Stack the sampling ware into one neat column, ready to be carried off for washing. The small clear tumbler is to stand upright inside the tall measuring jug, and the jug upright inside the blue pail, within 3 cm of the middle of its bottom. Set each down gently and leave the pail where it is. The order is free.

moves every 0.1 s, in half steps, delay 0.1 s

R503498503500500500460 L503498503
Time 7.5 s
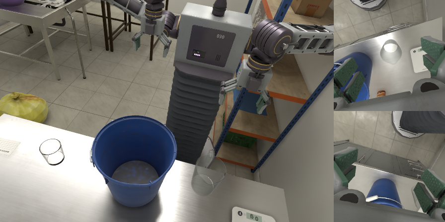C545 R496615450500600501597500476112e432577524 L573613376500600501597500476112e660571424

R510502488500502500460e502498479 L517498504
R521512467500502500460e508492455 L539498507
R538524444500504500460 L568496509
R551534426499506499460 L590496509
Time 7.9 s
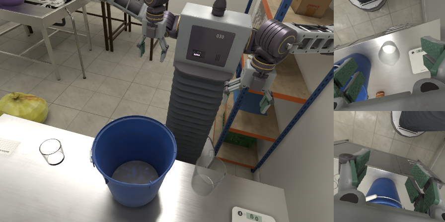C545 R498617445500600501597500475070e432577520 L578613377500600501597500476112e663572425

R559542419499506499473 L603496511
R559546419499506499500e543470417 L604496513e574518533
R557546420497506497500e546474417 L601496513e568518535
R554546420496508498500 L598496515e565524535
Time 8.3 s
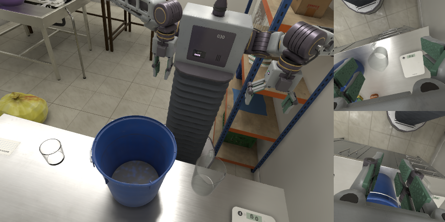C545 R510626428501600501595500470034e440570503 L599613379499600500597501476112e679576431

R553546422496508498500 L583496513e553526528
R554548420497506497500 L563496510e536520521
R552548417497506497500 L539496505
R552548417497508497500 L514498503
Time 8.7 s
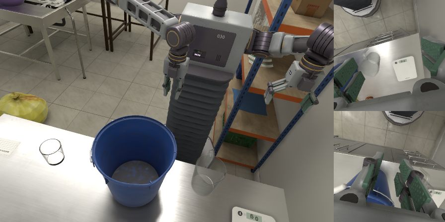C545 R520635413502600501594499466034e451567486 L614613380499600500597501476112e692581439

R550544419497508497500 L500498503
R550544419497506497500e566518424
R550542416496506498500
R550542416496508498500 L500496506
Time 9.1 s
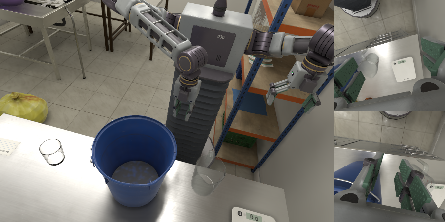C545 R532647392503600500592497461034e463571469 L616613380500600501597501476112e693581439

R549542417496508498500
R547544416497508497500
R546544417497506497500
R545548418496506498500
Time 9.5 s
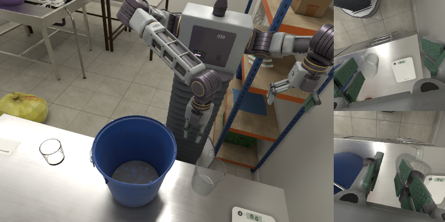C545 R543656374504600500590496456034e478578455 L616613381500600501597501476112e693581439

R535546432496506498500
R525542453496506498500
R512526475
R502508493
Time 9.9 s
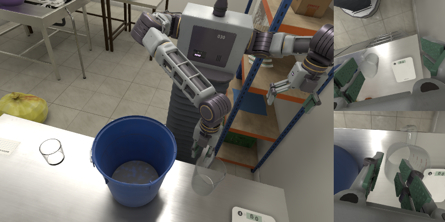C545 R550666361505600498588495453034e492589446 L616613380500600501597501476112e693581439

hold
hold
hold
hold
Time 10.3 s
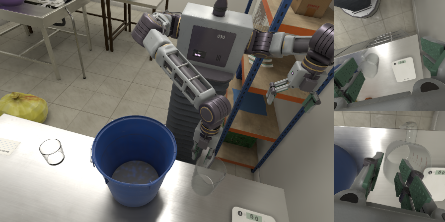C545 R550667361505600497588494452034e493590445 L616613381500600501597501476112e693581439

hold
R497494506e510500496 L498494504
R497494506 L497494506
hold
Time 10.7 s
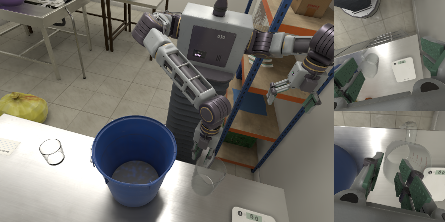C545 R550666360505600497588495452034e493590445 L616613381499600501597501476112e693581439

hold
hold
R491514502
R487532501
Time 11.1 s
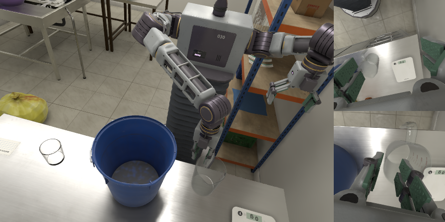C545 R550667361505600497588494452034e493589446 L616613381500600501597501476112e693581439

R489546502
R494548503500500500500 L497496503
R498548504
R498540504
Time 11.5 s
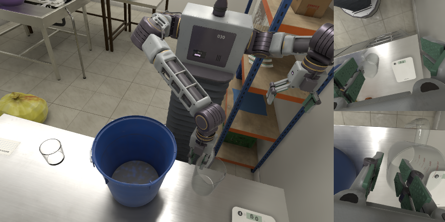C545 R549677360505600498588495452034e492593445 L616613381500600501597501476112e693581439

R498522504
hold
hold
hold
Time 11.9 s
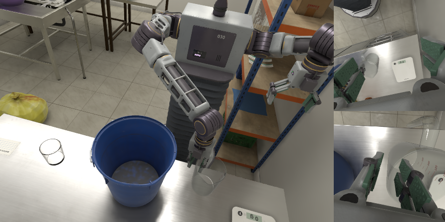C545 R549681360505600498588495452034e492596444 L616613381500600501597501476112e693581439

hold
R499496501500500500466
hold
R498498504
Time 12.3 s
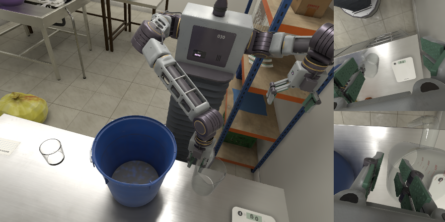C545 R549681360505600498588495452034e493596444 L616613381500600501597501476112e693581439

hold
hold
hold
hold
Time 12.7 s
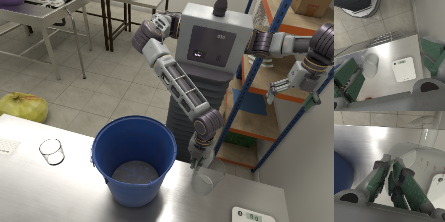C545 R549681360505600498588495452009e492596444 L616613381500600501597501476112e693581439

hold
R497470503500502500500
R497438503500504500500
R497404503500508500500e508460509
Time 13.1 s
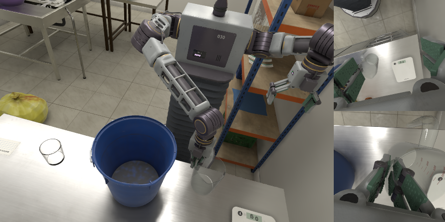C545 R548678360504600498587495452009e492596444 L616613380500600501597501476112e693581439

R497390506500510500500e511454512
R497380503500512500500e512456513
R493384504500512500500e511464512
R491384502500512500500e512464513
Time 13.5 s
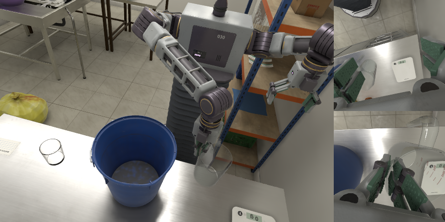C545 R548656360504600498583496445009e493586447 L616612381500600501597501476112e693581439

R487386504499512499500
R484384504499512499500
R479384503500512500500
R472388504500512500500
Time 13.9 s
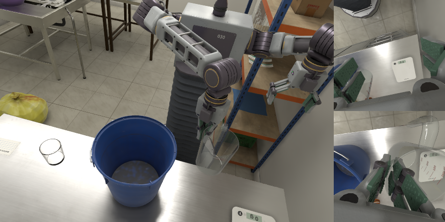C545 R546635360504600497579495439009e493577451 L616613381500600501597501476112e693581439

R463392504500512500500
R447402505499512499500e509478510
R429416505500512500500e500482511
R406442507500512500500e477490513
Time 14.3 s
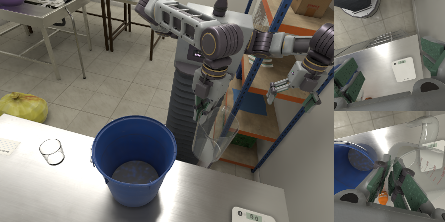C545 R537611360504600497573495431009e495571454 L616613381499600501597501476112e693581439

R392468507500512500500e458498511
R384496506500512500500e447506513
R385506505500512500500e450510513
R386508507500512500500e453512514
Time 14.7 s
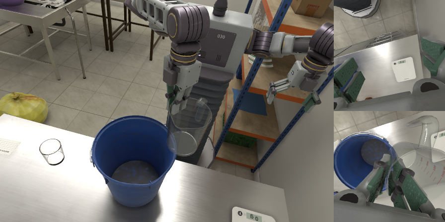C545 R515606361503600497566495425009e485568458 L616612381500600501597501476112e693581439

R388504508500512500500e460512512
R389502509499512501500
R392504510499512501500
R413512509499510499500
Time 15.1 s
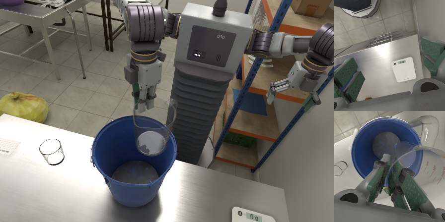C545 R491608362503600496560496420009e475569462 L616613381500600501597501476112e693581439

R442520507499508499500
R472516504
hold
hold
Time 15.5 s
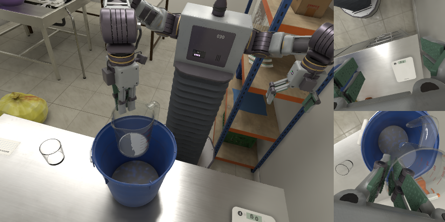C545 R480612363503600496556495417009e468572465 L615612381500600501597501476112e693581439

hold
hold
hold
hold
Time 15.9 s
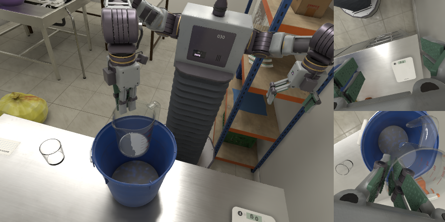C545 R481611363503600496556495417009e468572464 L616613381500600501597501476112e693581439

R500498506
hold
hold
hold
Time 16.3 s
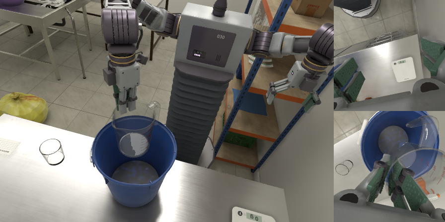C545 R481612363503600496556495417009e468572465 L616613381500600501597501476112e693581439

R498522504
R497554503
R496586501
R496598501e482532492
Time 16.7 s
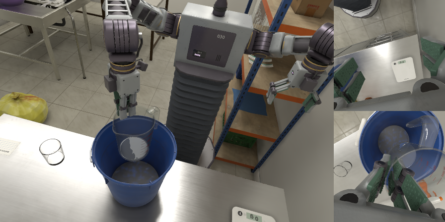C545 R481619363502600496556495417009e466573465 L616613381500600501597501476112e693581439

R497608503e483534491
R500604503e485536489
R501606504e486540488
R500606506e489542485
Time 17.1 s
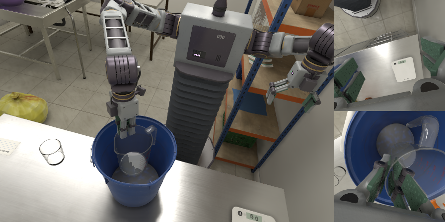C545 R481642362503600496556495417009e461579465 L616613381500600501597501476112e693581439

R500608506e492546483
R500604503e497546481
R500600503e501544480
R498590504
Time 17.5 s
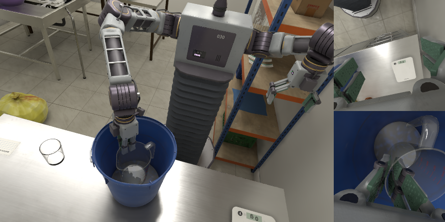C545 R481666362503600496556495417009e459588463 L616612381500600501597501476112e693581439

R500562503
R500536503
R500520503
R500514506
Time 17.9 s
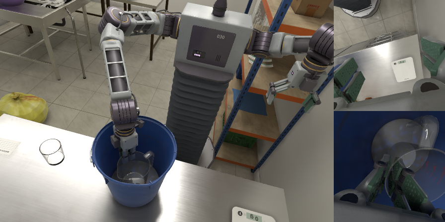C545 R481679362503600496556495417009e458594461 L616613381500600501597501476112e693581439

R498506504
hold
R500500503
hold
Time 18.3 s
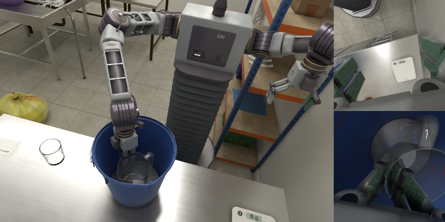C545 R481680363503600496556495417009e458595460 L616612381500600501597501476112e693581439

R500496503
hold
hold
hold
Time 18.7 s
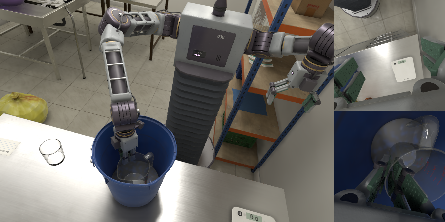C545 R481680362503600496556495417009e458595460 L616613381500600501597501476112e693581439

R500498503500500500520
hold
hold
hold
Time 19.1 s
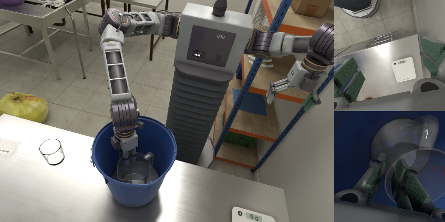C545 R481680362503600496556495417027e458595460 L616613381500600501597501476112e693581439

hold
hold
R498472504
R498442504
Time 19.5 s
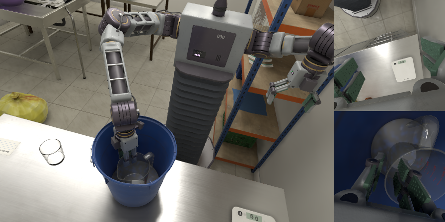C545 R481680363503600496556495417029e458595460 L616613381500600501597501476112e693581439

R498412504
R498396504500498500500
R491388505e513462505
R481388506501498501500
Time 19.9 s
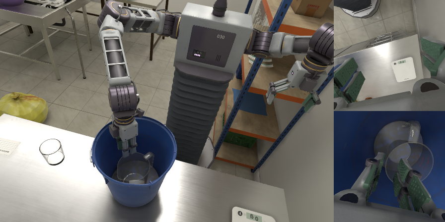C545 R480665363503600496556495417029e458589463 L616613381500600501597501476112e693581439

R469394507500498503500
R456400511500496503500
R436414516
R419430518501498501500
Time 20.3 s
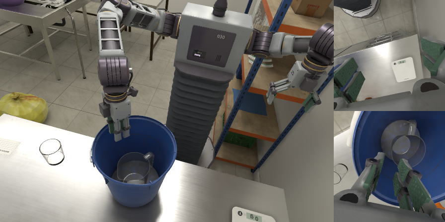C545 R473640364502600496558496419029e458581467 L616613381500600501597501476112e693581439

R401456520501498501500
R394476521501498501500e488506508
R391502524500498503500
R393518522500496503500
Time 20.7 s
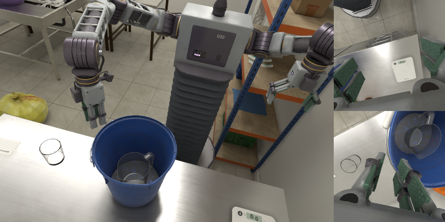C545 R453633368501600496559496420029e454580471 L616612381500600501597501476112e693581439

R397536521
R404544520500498503500
R407554520501498504500
R410560520500498503500
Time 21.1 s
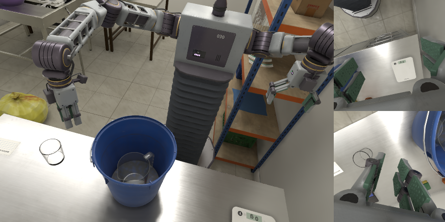C545 R431641371500600497561497421029e448585473 L615613381500600501597501476112e693581439

R417568519500498503500
R421572518500498503500
R429578517500496503500
R434582514
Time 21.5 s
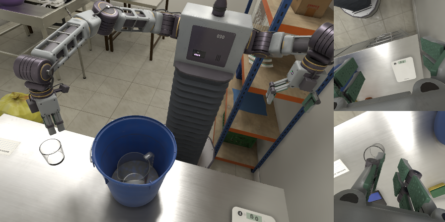C545 R413656375499600497563499422029e445594473 L615612381500600501597501476112e693581439

R444588513500498503500
R457590512498498504500
R474578510
R487556507500498503500
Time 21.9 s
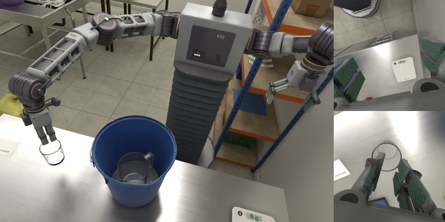C545 R402675377498600497564499423029e444604471 L615612381500600501597500476112e693581439

R498528504
hold
R504496504
hold
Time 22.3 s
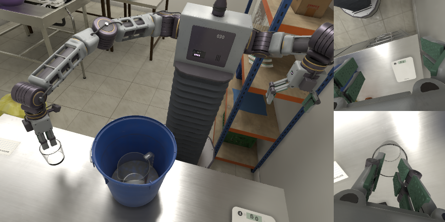C545 R401681377497600497565500424029e445609470 L615612381500600501597500476112e693581439

hold
hold
hold
R506496503
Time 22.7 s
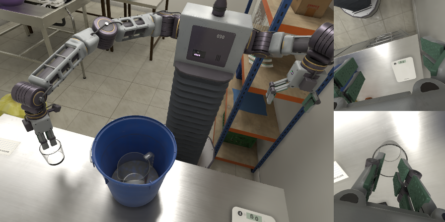C545 R401681377497600497565500424029e445609470 L615612381500600501597500476112e693581439

hold
hold
hold
R504496504500500500471
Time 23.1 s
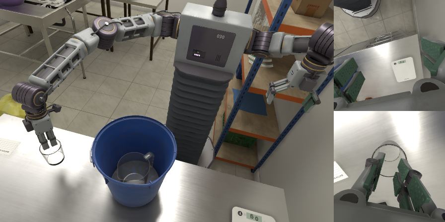C545 R401681377497600497565500424029e445609470 L615612381500600501597500476112e693581439

hold
hold
hold
hold
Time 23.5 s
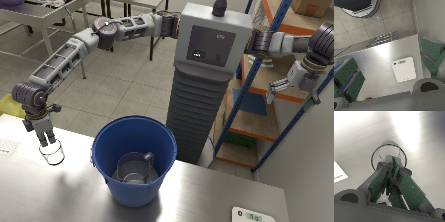C545 R401681377497600497565500424001e445609470 L615612381500600501597500476112e693581439

hold
R501506504
R503522506
R503536506
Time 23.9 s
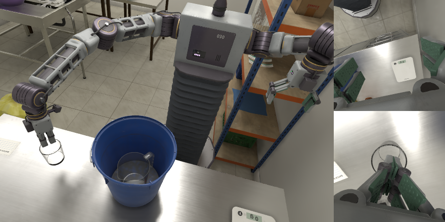C545 R401682377497600497565500424000e445609470 L615612381500600501597500476112e693581439

R501540504
R501542504
R503538506
R503528506
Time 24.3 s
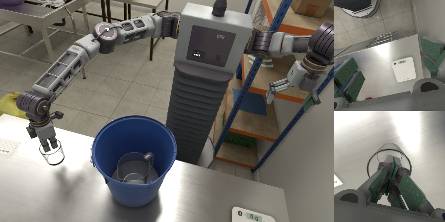C545 R401692377497600498565500424000e445613469 L615612381500600501597500476112e693581439

hold
hold
hold
hold
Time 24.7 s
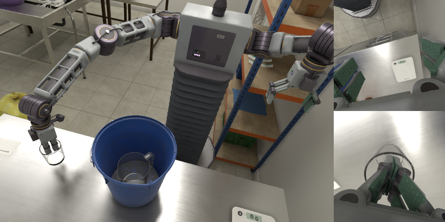C545 R401695377497600497565500424000e446615469 L615612381500600501597500476112e693581439

hold
R504496504500500500534
hold
hold
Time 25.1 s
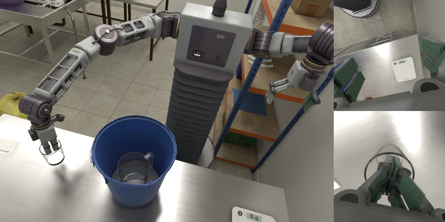C545 R401695377497600497565500424004e446615469 L615612381500600501597500476112e693581439

hold
hold
hold
hold
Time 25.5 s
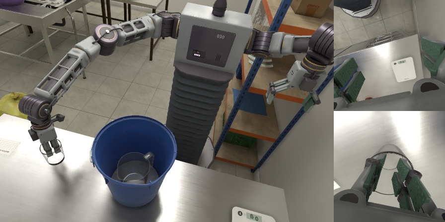C545 R401695377497600497565500424028e446615468 L615612381500600501597500476112e693581439

hold
hold
hold
R503470503
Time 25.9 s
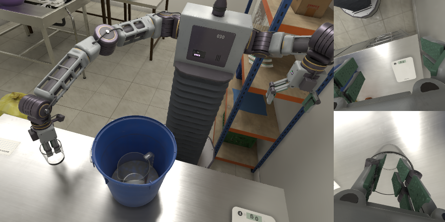C545 R401695377497600497565500424028e446615468 L615612381500600501597500476112e693581439

R503440503499502501500
R504408504
R508392506500502500500
R514384503500502497500
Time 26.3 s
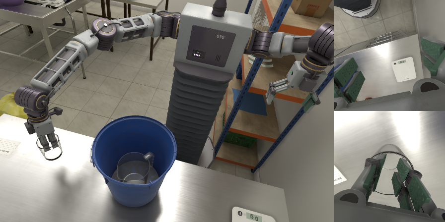C545 R401682377496600497564500423028e444610471 L615612381500600501597500476112e693581439

R518386502
R523388501500502500500
R528390501500504500500e517454489
R535392500
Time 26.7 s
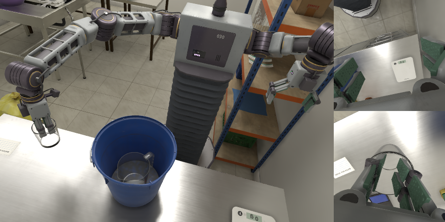C545 R405659377497600497563500422028e444600473 L615612381500600501597500476112e693581439

R544394500501502499500
R554400499501502499500
R562404497
R572414493500502500500
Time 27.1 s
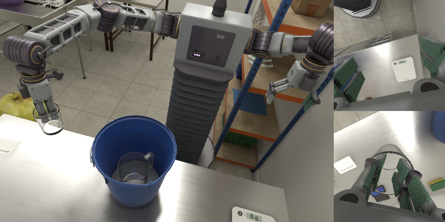C545 R413641376498600498561500421028e446590474 L615612381500600501597500476112e693581439

R584424491
R593438488501502499500
R598450486e535474479
R603462482500502497500e536478475
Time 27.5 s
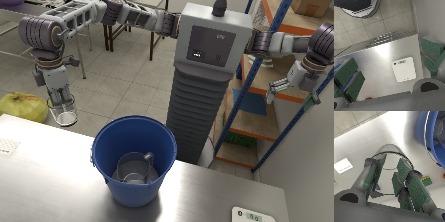C545 R429625374498600498560500420029e450583473 L615612381500600501597500476112e693581439

R604472478499504499500e540484469
R606484473e543492461
R603494470501502499500e550498457
R602504466501502499500
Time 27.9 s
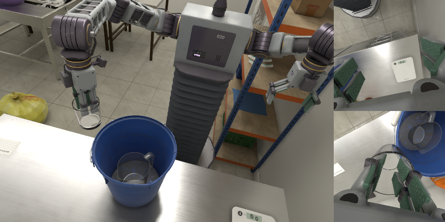C545 R453620367498600498559500419029e456578469 L615613381500600501597500476112e693581439

R599516463
R596528463499502499500
R591538463499504499500
R578554466
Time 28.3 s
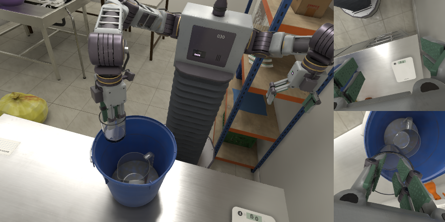C545 R474625359499600499557500418029e466579461 L616613381500600501597501476112e693581439

R568570470501502499500
R550582478
R535588484499502499500
R517576492
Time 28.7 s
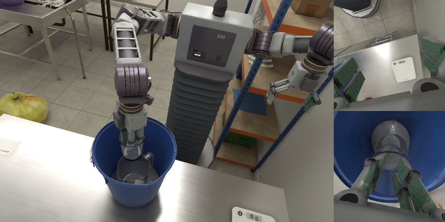C545 R486639352499600500556501417029e474586453 L616613381500600501597501476112e693581439

R506556500e510524488
R500528506
hold
hold
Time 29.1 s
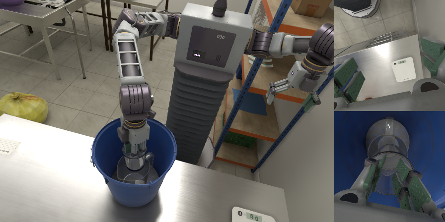C545 R489652351500600500555500417029e474590452 L616613381500600501597501476112e693581440

hold
hold
R496520504
R493548507
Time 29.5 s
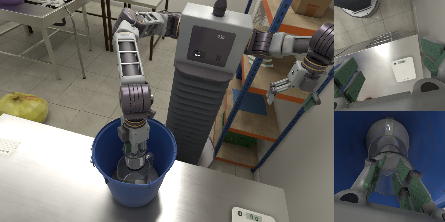C545 R489652351500600499555500417029e474590452 L616613381500600501597501476112e693581440

R493576507501502499500
R494590505
R497602506
R498598504
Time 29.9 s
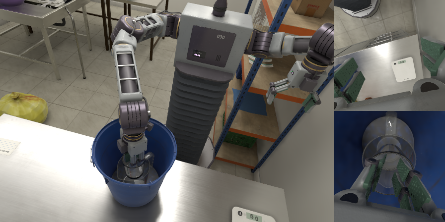C545 R488670351500600500555500416029e472597451 L616613381500600501597501476112e693581439

R500590506
R500576506
R498550504
R498530504
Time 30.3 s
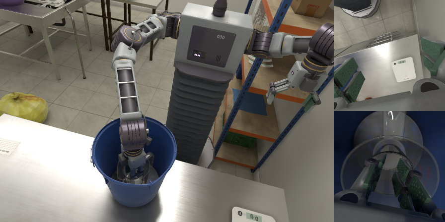C545 R488688351500600500555500416029e472606449 L616613381500600501597501476112e693581440

R500516503
R501514504
hold
hold
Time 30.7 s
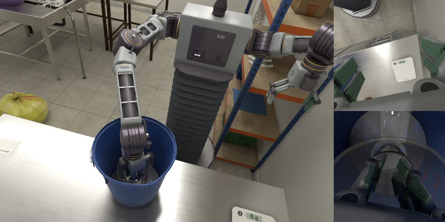C545 R488693351500600500555500416028e473609449 L616612381500600501597501476112e693581440

R497502506
hold
R496502504501500499490
R496500504500500500490
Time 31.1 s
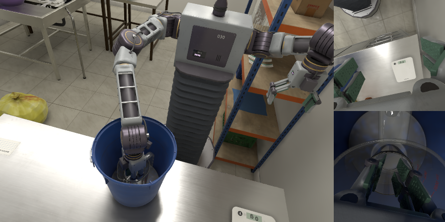C545 R488693351500600500555500416029e473609449 L616613381500600501597501476112e693581439

R498500504500500500490
R498496504500500500494
R500496506
hold
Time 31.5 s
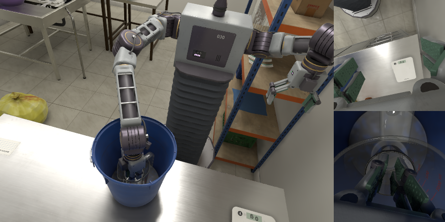C545 R488693351500600500555500416016e473610448 L616613381500600501597501476112e693581439

R501492504
R500468503e512490495
R500440503e510472499
R498410504
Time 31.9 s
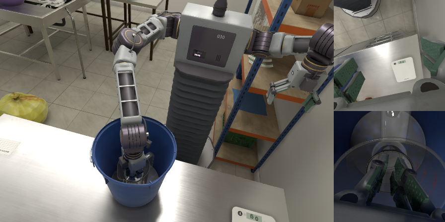C545 R488689351500600500555500416016e473608449 L616612381500600501597501476112e693581440

R497394506
R501384507
R504386510
R511388517
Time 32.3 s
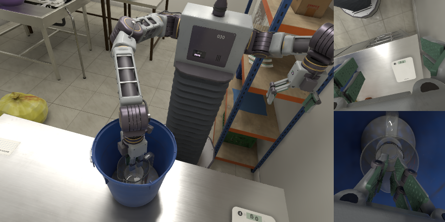C545 R488668352500600500555500416016e471598451 L616612381500600501597501476112e693581440

R520392528
R536406548
R548420564e483446532
R556434573e483448535
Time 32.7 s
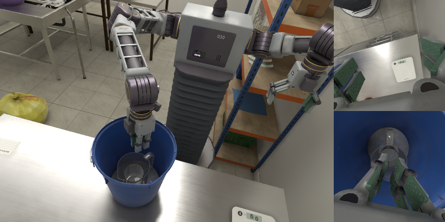C545 R494647358500600500555500416016e469587456 L616613380500600501597501476112e693581439

R555444572e487456531
R535466547
R512486519
hold
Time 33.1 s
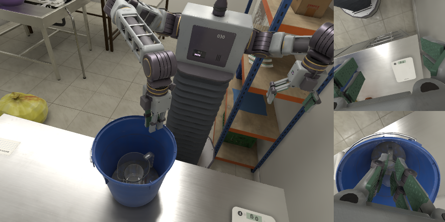C545 R503638370500600499555500416016e465577464 L616612381499600501597501476112e693581439

hold
hold
hold
R498496507
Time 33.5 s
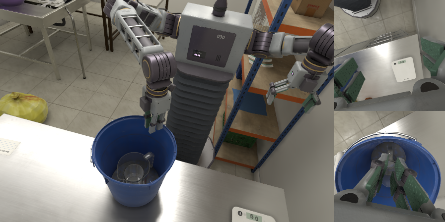C545 R503638369500600500555500416016e465577463 L616613380500600501597501476112e693581439

R497496506
R496498504
hold
hold
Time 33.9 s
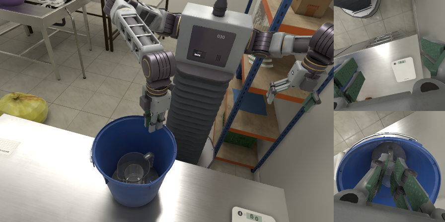C545 R503638370500600500555500416016e465577464 L616612381500600501597501476112e693581439

hold
R509486513500500500540
R519474523500502500540
R528460534500502500540
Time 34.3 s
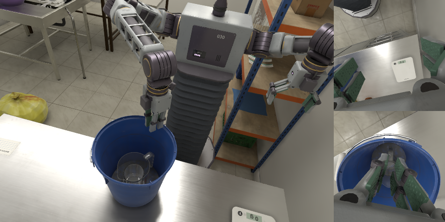C545 R504637371500600500555500416020e464576464 L616613380500600501597501476112e693581439

R531454540500500500540
R528458534500500500540
R519468523500500500540
R509484513500500500534
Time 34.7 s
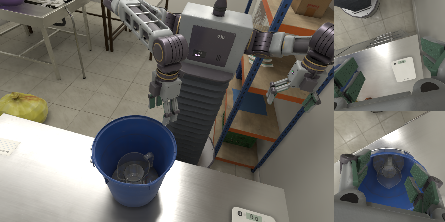C545 R510629377500600500554500416087e464572467 L616612381500600501597501476112e693581439

hold
hold
hold
hold
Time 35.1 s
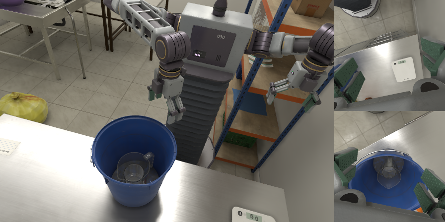C545 R511628378500600500554500416112e464571468 L616613380500600501597501476112e693581439

hold
R498496504
hold
hold
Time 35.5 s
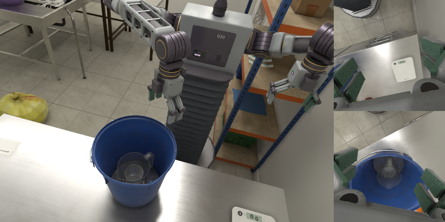C545 R511628378500600500554500416112e464571468 L616613381500600501597501476112e693581439

hold
hold
hold
hold
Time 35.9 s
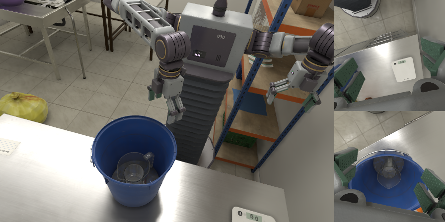C545 R511628378500600500554500416112e464571468 L616613381500600501597501476112e693581439

hold
hold
hold
hold
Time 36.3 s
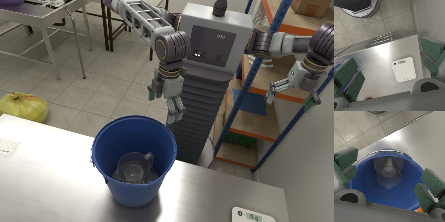C545 R511628378500600500554500416112e464571468 L616613381500600501597501476112e693581439

hold
hold
hold
hold
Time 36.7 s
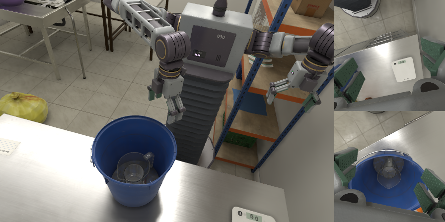C545 R511628378500600500554500416112e464571468 L616613381500600501597501476112e693581439

done
